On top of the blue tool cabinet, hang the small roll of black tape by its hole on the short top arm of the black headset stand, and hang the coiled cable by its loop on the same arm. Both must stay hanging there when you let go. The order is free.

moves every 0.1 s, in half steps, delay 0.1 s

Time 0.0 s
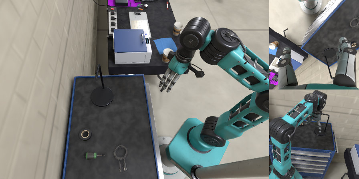C559 R548630346500600500437500422106t500436622i519562623m500562623r481562623

hold
Ri500502499r500502499
Ri500509496r500509496
Ri500512494r500512494
Ri500519488r500519488
Ri500515490r500515490
Ri500511492r500511492
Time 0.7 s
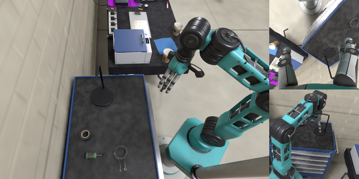C559 R548630346500600500437500422106t500436622i519577615m500562623r481577615

Ri500506495r500506495
hold
hold
R494504498t500504500m500496500
R486510496501500502500t500507500m500493500
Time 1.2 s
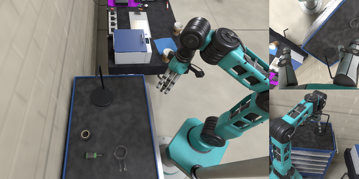C559 R548630346500600500437500422106t500437622i519585610m500561623r481585610

R471520492503498505500t500510500m500490500
R455530488504496507500t500510499m500490499
R439542480504494509500t500505502i500501499m500491502r500501499
R427552471505494512500t500497500m500501500
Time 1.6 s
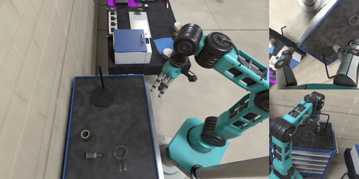C559 R539636344495600502439499421087t500447622i519585610m500549624r481585610

R419558462505492514500t500499500i500502498m500500499r500502498
R418558458504492516500t500502499i500502498m500500499r500502498
R420556457502492515500t500504499
R418558456505494514500t500504500m500494501
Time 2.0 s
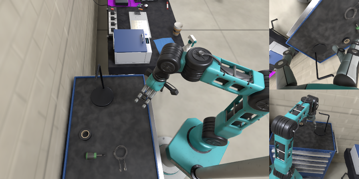C559 R522648335485599505443496418087t500447622i519584611m500549623r481584611

R415558461505496514500t500513501i500500499m500479500r500500499
R414558465507498514500t500500499i500502498m500501500r500502498
R415556468507498514500t500499499m500506499
R414556465507496514500i500502498r500502498
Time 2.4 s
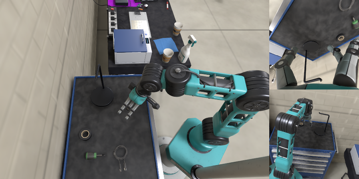C559 R504660328476597509446494416077t500451622i519583612m500544624r481583612

R414556465507496512500i500502498r500502498
R416558466509496513500
R415560468509496513500i500504496r500504496
R415560468509496513500
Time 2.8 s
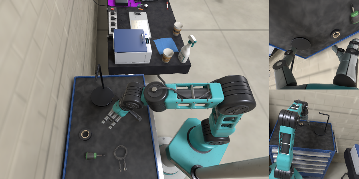C559 R485673320467594514449495414083t500450622i519582613m500548623r481582613

R418562466509496513500
R420564465511496513500
R422568467511496513500
R424568468511496513500
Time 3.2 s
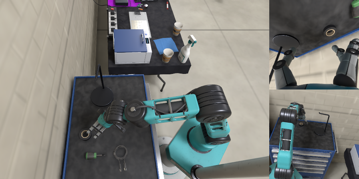C559 R468686314459589519451497413083t500450622i519582612m500548623r481582612

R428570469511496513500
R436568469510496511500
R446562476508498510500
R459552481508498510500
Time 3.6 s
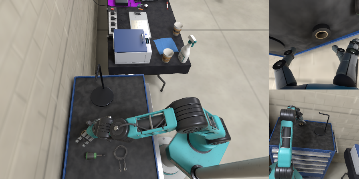C559 R454700308452584524453499412083t500450622i519582612m500548623r481582612

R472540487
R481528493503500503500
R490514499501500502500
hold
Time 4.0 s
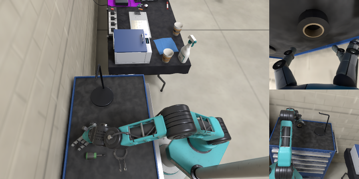C559 R450706306449582526454500411083t500450622i519582612m500548623r481582612

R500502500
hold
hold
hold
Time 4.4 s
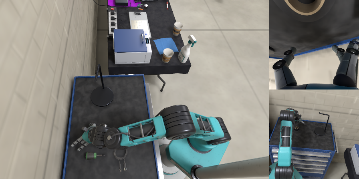C559 R450707306449582526454500411083t500450622i519582612m500548623r481582612

R502490501
R504476501498502499500
R506464500492508498500
R511458499486514498500
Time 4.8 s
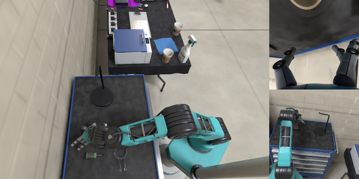C559 R450702306450583526452498412083t500450622i519582612m500548623r481582612

R515462498480520497500
R519470497474524495500
R519476497472524495500
R517480496472524495500
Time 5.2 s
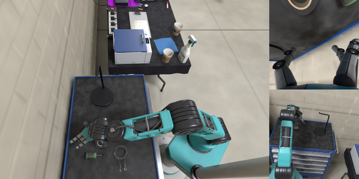C559 R454696305456588518438485423083t500450622i519582612m500548623r481582612

R517486496472526495500
R517490496471526492500
R517492496471524492500
R515492498471524492500
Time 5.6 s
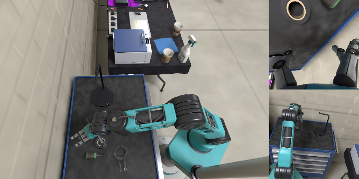C559 R458693304462592507425474439083t500450622i519582612m500548623r481582612

R516494496473524493500
R516496496471524491500
R515498498471524491500
R513500499471524491500
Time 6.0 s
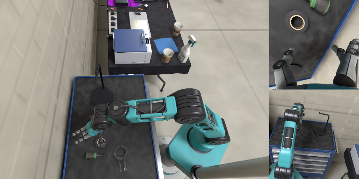C559 R461692303468595495414469459083t500450622i519582612m500548623r481582612

R513500497472522489500
R515502498472522489500
R515504498472522489500
R515506500472524489500
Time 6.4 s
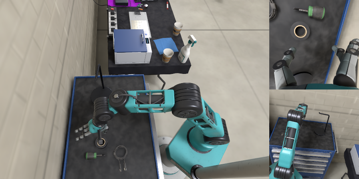C559 R465693302474595481407470480083t500450622i519582612m500548623r481582612

R515506500472524487500
R515508498472522487500
R513510497472522487500
R513514497472522487500
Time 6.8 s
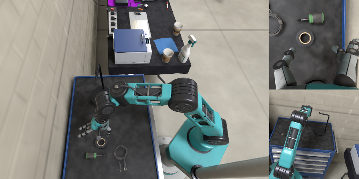C559 R468694302478592466403477502083t500450622i519582612m500548623r481582612

R514516495473522485500
R512518493473522485500
R510524492475520485500
R508528492479518486500
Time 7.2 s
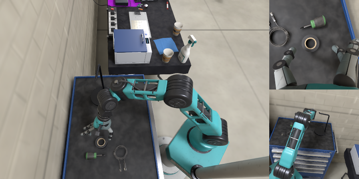C559 R470698300481586453403490520083t500450622i519582612m500548623r481582612

R506534493483516487500
R503536490486512490500
R502532492491508494500
R499526496
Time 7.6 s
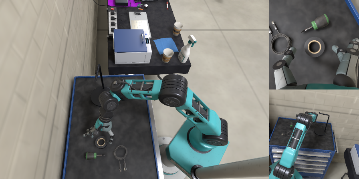C559 R471705298483582446405500530083t500450622i519582612m500548623r481582612

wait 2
R500500500
hold
R501502498t500502500m500498500
R501504498t500503500m500496500
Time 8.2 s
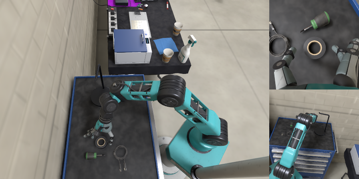C559 R471707298483582446405500530083t500450622i519582612m500548623r481582612

R501508498498500499500t500510501i500503498m500485501r500503498
R501510498t500503500i500504496m500498500r500504496
R498510499t500506500i500503497m500491500r500503497
R498510499t500499500i500503497m500505500r500503497
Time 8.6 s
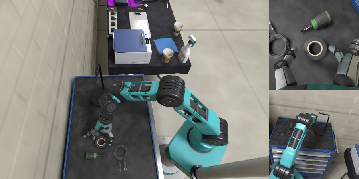C559 R471708298483582445405500530070t500455622i519584610m500540624r481584610

R499512498t500498500m500505500
R501510498i500501499r500501499
R501510498
R500510500
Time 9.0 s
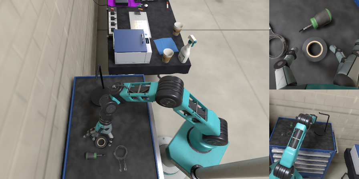C559 R471711298483582445405500530075t500454622i519586608m500544624r481586608

R500512500
R500512500
R501512498
R501512498
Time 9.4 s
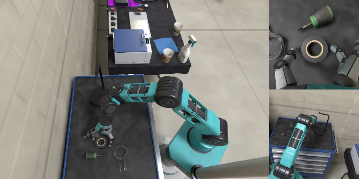C559 R471713297483582445405500530076t500454622i519586608m500545624r481586608

R500512500
R500510500
R500500500
hold
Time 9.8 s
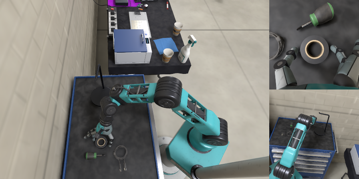C559 R471714297482582445405500530076t500454622i519586608m500545623r481586608

hold
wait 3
R500498500
Rt500503500m500499500
Rt500506500m500495500
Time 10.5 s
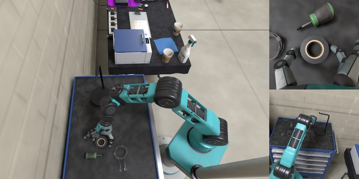C559 R471714297483582445405500530076t500454622i519586608m500545623r481586608

Rt500509500m500492500
Rt500510500m500490500
Rm500489500
Rt500506500m500495500
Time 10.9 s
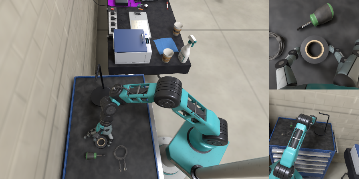C559 R471714297483582445405500530059t500463622i519586608m500536623r481586608

Rt500497500m500494499
Rt500508499i500498502m500479496r500498502
Rt500519497i500496504m500466490r500496504
Rt500524496i500495504m500465489r500495504
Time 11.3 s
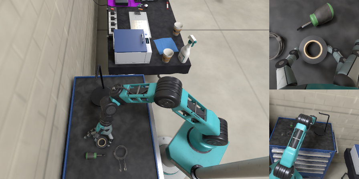C559 R471714297483582445405500530055t500462622i519585610m500532623r481585610

R500498500t500528494i500495504m500463487r500495504
R500488500502500501500t500529493i500495504r500495504
R499474504503500503500t500527494i500495504r500495504
R497456510511502505500t500524495i500494504m500465488r500494504
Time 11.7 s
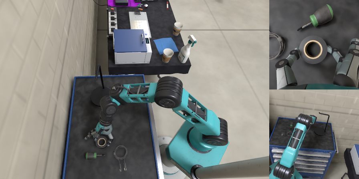C559 R471712298482582446405499530054t500463622i519579614m500532623r481579614

R498440516518506509500t500523495i500494504m500466489r500494504
R497432518526508513500t500522496i500494503m500467490r500494503
R499430520529508514500t500521496i500494503m500468490r500494503
R501432521534508513500i500495503r500495503
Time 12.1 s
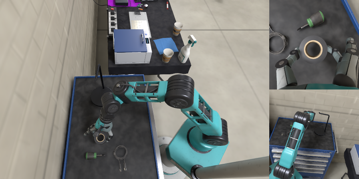C559 R470698302473588461407486534054t500463622i519571619m500532623r481571619

R503438521536508513500i500495503m500469491r500495503
R505440522538508512500i500496502r500495502
R503444521538506512500i500498501r500498501
R503446521538506512500
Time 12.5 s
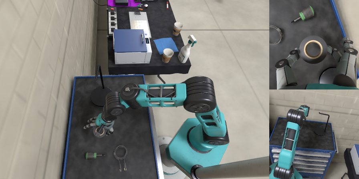C559 R470686306463592486411469533054t500463622i519567622m500532623r481566622

R502448523538508512500i500499500r500499500
R501448527538508512500
R498450531538508512500
R495452534536508511500t500524495m500464488
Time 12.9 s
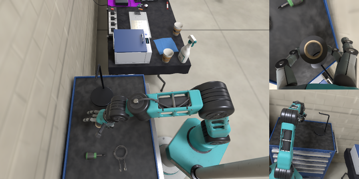C559 R471675313455589513416454527054t500463622i519566622m500533623r481565622

R492454537536508511500t500526494m500462486
R489456543538508512500
R488454546538508512500m500461486
R486456554538510512500
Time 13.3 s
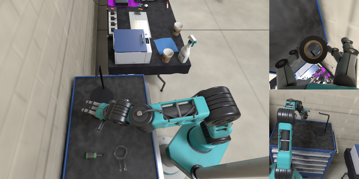C559 R469665322450578537422441518054t500464622i519566622m500532623r481565622

R487458559536510511500
R486462561534510511500
R488464561533510509500
R489472557527508507500
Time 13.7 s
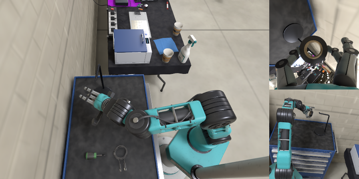C559 R466657335448562558427432508054t500464622i519566622m500532623r481565622

R491478551521506506500
R494488540515504504500
R495494526510504503500
R498498514504502501500
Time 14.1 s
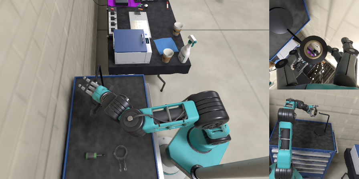C559 R465653343449554567430429503054t500463622i519566622m500532623r481565622

hold
R500500500
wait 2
R499496504
R497492512
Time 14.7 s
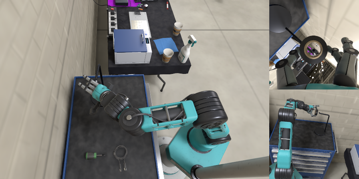C559 R464653344449553567430429503054t500463622i519566622m500532623r481565622

R496488524
R495488534
R497492545
R499498551
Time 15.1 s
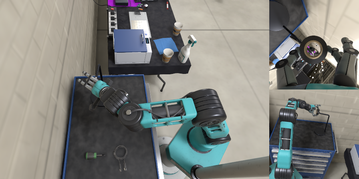C559 R464651350449553567430429503054t500464622i519566622m500532623r481565622

R502500554
R503500552
R502502548
R503502544
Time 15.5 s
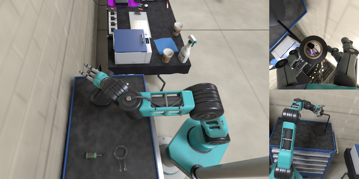C559 R464651361449553567430429503054t500463622i519566622m500532623r481565622

R503504536
R501508527
R500510515
R500510506
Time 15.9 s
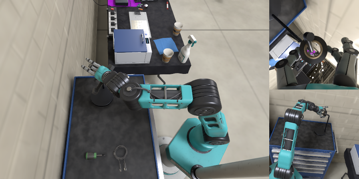C559 R464652368449553567430429502054t500463622i519566622m500532623r481565622

R499506502
R500504500
hold
hold
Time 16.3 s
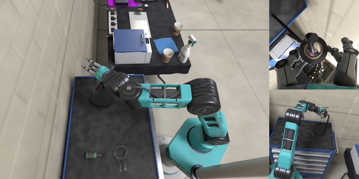C559 R464654368449553567430429502054t500463622i519566622m500532623r481565622

Rt500520496m500470491
Rt500507500m500489499
Rt500499500m500500501
Rm500501500
hold
Rt500499500m500500499
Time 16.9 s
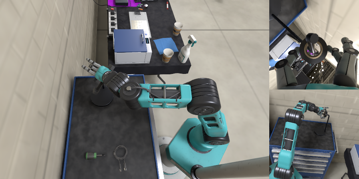C559 R464654368449553567430429502058t500462622i519566622m500535624r481565622

Rt500496501i500501499m500503500r500501499
R506494493t500488501i500510495m500511500r500510495
R513486483t500483500i500514492m500515500r500514492
R526478465498500499500t500485500m500514500r500513493
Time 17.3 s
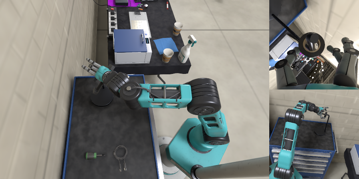C559 R465653367449553567430429502071t500455623i519571619m500541624r481570619

R534474449494498498500t500490499i500511493r500512492
R543474431486494498500t500496499i500508494r500509494
R547484415478492496500t500500499i500506495
R544500412473490493500
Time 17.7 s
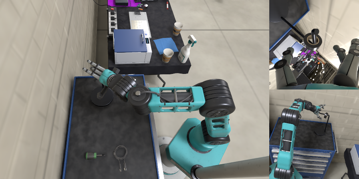C559 R473648355447558562429430505093t500443622i519583611m500552624r481585610

R535516412467488491500t500502500i500502498r500501499
R532526417464488489500t500502500r500502498
R528534425464488487500t500502500
R525542428465486485500
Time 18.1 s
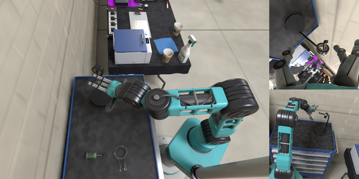C559 R480652337447574542424437514092t500446622i519586609m500552624r481584610

R526548430465486483500
R526556432466488481500
R526562432468488479500
R526570432468488479500
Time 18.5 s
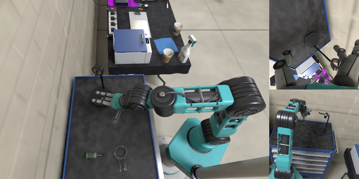C559 R486663321455587518415452520090t500447622i519586608m500552624r481584610

R526574432469490477500
R524578432469490475500
R520582431471490476500
R519584435471490478500
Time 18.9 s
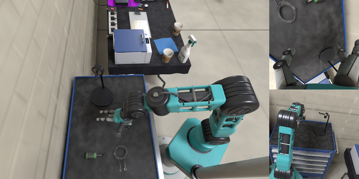C559 R491679307469595496407471522090t500447622i519586608m500552624r481584610

R517586434471490478500
R516582440474492479500
R513576443476492479500
R510566453481494485500
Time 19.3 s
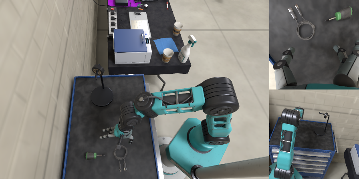C559 R495696293485596476402490519090t500447622i519586608m500552624r481584610

R507554467485496488500
R506538477490496491500
R503524488
R502512494498500499500
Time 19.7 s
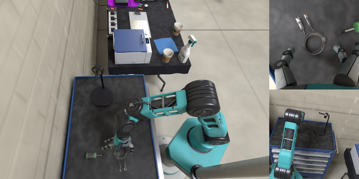C559 R496706286494594467401500516090t500447622i519586608m500552624r481584610

hold
hold
hold
R498502499t500503500m500498500
R499508498t500502500m500497500
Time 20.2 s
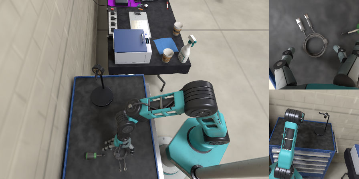C559 R496707286494594466401500517090t500447622i519586608m500552624r481584610

R499510498t500511501i500498502m500483501r500500499
R501512498t500501500i500501500m500499500r500502498
R500512500t500503500i500500501m500495500r500502498
R500512500t500498500i500501500m500506499r500502498
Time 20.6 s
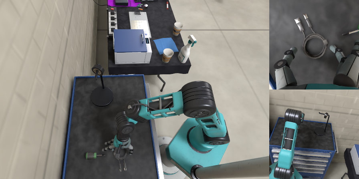C559 R496710285494594466401500517077t500452622i519586608m500544624r481583611

R498510499t500499499r500502498
R499510498m500504499
R501510498r500502498
R500512500
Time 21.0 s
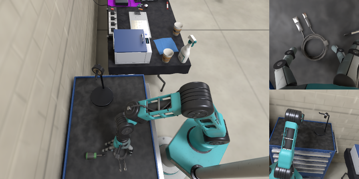C559 R496712285494594466401500517082t500451622i519585609m500548623r481582612

R500512500r500502498
R500512500r500502498
R501512498
R500512500
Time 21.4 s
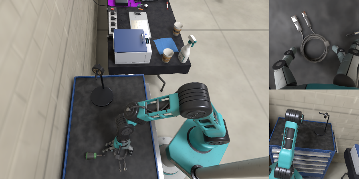C559 R496714285494594466401500517082t500451621i519585610m500548623r481580614

R500500500r500504497
hold
hold
Rr500503497
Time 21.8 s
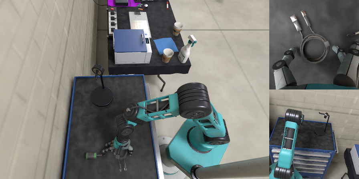C559 R496714285494594466401500517083t500451621i519585610m500549623r481582612

Rr500503497
Rr500503497
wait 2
R500498500t500501500m500498500
Rt500505500m500494500
Rt500508500m500491500
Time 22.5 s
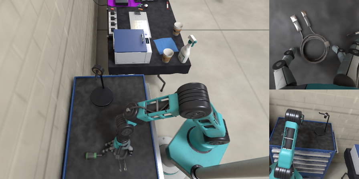C559 R496714285494594466401500517080t500452621i519585610m500547623r481583611

Rt500511500m500489500
Rm500494500
Rt500498501m500496501
Rt500507501i500499500m500479499r500502499
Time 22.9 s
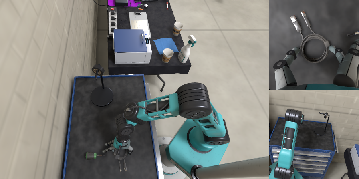C559 R496714285494594466401500517069t500457621i519585610m500542623r481583611

Rt500518499i500497503m500465493r500499501
Rt500526497i500495504m500461489r500496503
R500492500t500527497i500495504m500464490r500494504
R499480502t500530495i500495504m500461488r500495504
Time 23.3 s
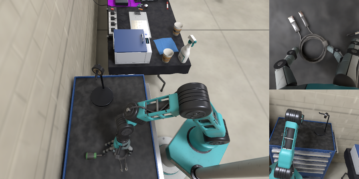C559 R496714285494594466401500517065t500457622i519580614m500537623r481580614

R494462509507502506500i500495504r500494504
R490446516514504510500r500494504
R486434521521506514500
R482430530527506515500t500528496r500496502
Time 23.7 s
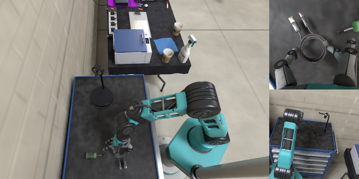C559 R494703288487596475402492519065t500457622i519575617m500537623r481574618

R481430534531508516500r500496502
R480436536533508517500
R478440538535510515500r500496502
R477442540535510515500
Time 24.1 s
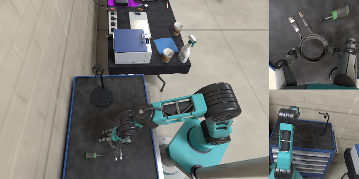C559 R489690296475597498405476521065t500457622i519575617m500537623r481570620

R475444539535510515500
R473446540533510515500r500497501
R468448543533510515500
R465448547535512515500
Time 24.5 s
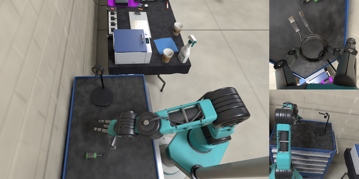C559 R484678305466591523410461521065t500457622i519575617m500537623r481566622

R462450550535512515500
R460452552535512515500
R458452557535512515500
R458454557535510515500
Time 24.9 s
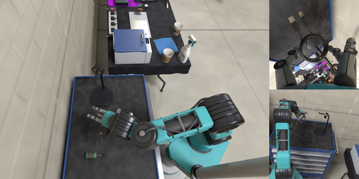C559 R476667316460579547417447517065t500457622i519575617m500537623r481565622

R460454566535510515500
R462454569533512515500
R465456571532512512500
R470460569530510512500
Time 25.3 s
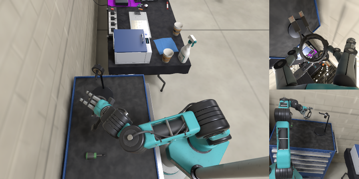C559 R468657331457561567424436510065t500457622i519575617m500537623r481565622

R476468560526508511500
R482474553521506507500
R487482540515504506500
R491490527509502504500
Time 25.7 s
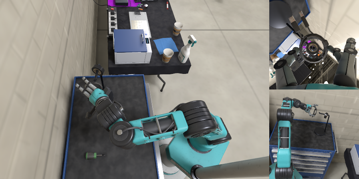C559 R464651343458548577428431504065t500457622i519575617m500537623r481565622

R495496513
hold
R500500500
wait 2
R501496504
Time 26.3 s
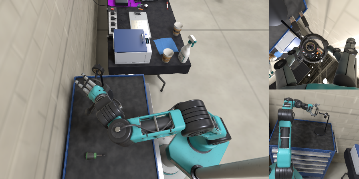C559 R463651345457546578429430503065t500457622i519575617m500537623r481565622

R500492508
R500486516
R502482523
R503486536
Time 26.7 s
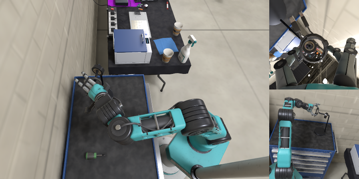C559 R463649347457546578429430503065t500457622i519575617m500537623r481565622

R503494544
R501502546
R504504540
R503512528
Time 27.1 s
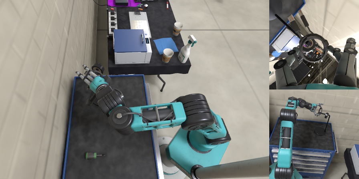C559 R464648356457546578429430503065t500457622i519575617m500537623r481565622

R505516514
R503516505
R504510501
hold
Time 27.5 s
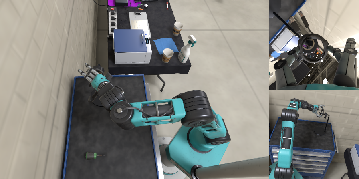C559 R465651358457546578429430503065t500457622i519575617m500537623r481565622

hold
R500502500
hold
hold
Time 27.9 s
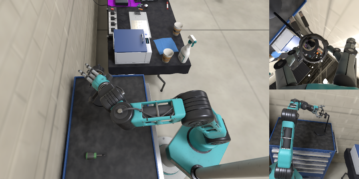C559 R465651358457546578429430503065t500457622i519575617m500537623r481565622

hold
Rt500517499m500475495
Rt500503500m500495500
Rt500499500m500500501
Rm500500501
Rt500499500m500499500
Rt500499500m500500499
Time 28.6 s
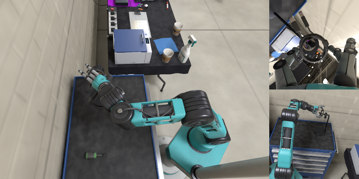C559 R465652358457546578429430503069t500456621i519575617m500540624r481565622

Rt500496500m500503499
Rt500493500i500505496m500509500r500509495
Ri500508494m500509500r500514492
Rt500496500i500509493r500514492
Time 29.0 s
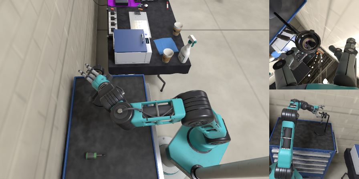C559 R465651358457546578429430503079t500451622i519577616m500545623r481569620

Rt500499500i500507494r500510494
Rr500508494
R501498498t500499500i500503497m500502500r500506495
R504496493t500496500m500505500
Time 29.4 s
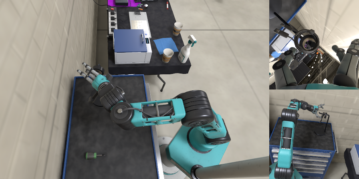C559 R465651358457546578429430503084t500449622i519583611m500549623r481583612

R508490484t500495500m500506500
R515484475
R522478464
R528470456
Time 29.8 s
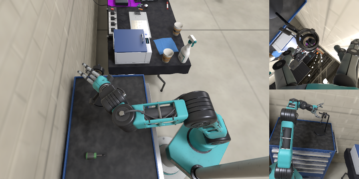C559 R467649354457546578429430503094t500445622i519583611m500554623r481586609

R536462449
R540458448
R541456453
R536462464
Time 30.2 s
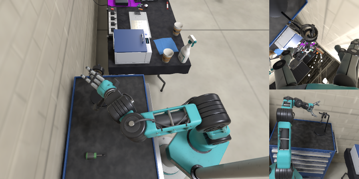C559 R475641344457546578429430502095t500444621i519583611m500554623r481586609

R529470475
R521478483
R513486491
hold
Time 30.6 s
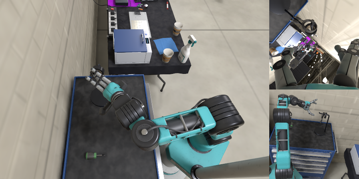C559 R480635339457546578429430503095t500444621i519583611m500554623r481586609

hold
R500500500
hold
hold
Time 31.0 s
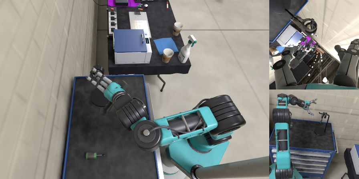C559 R481635339457546578429430503095t500444621i519583611m500554623r481586609

hold
hold
hold
hold
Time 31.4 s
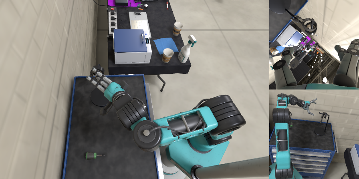C559 R481635339457546578429430503095t500444621i519583611m500554623r481586609

hold
hold
hold
hold
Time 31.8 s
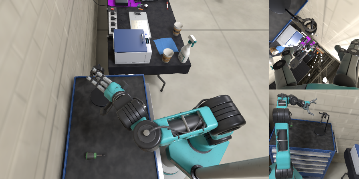C559 R481635339457546578429430503095t500444621i519583611m500554623r481586609

done
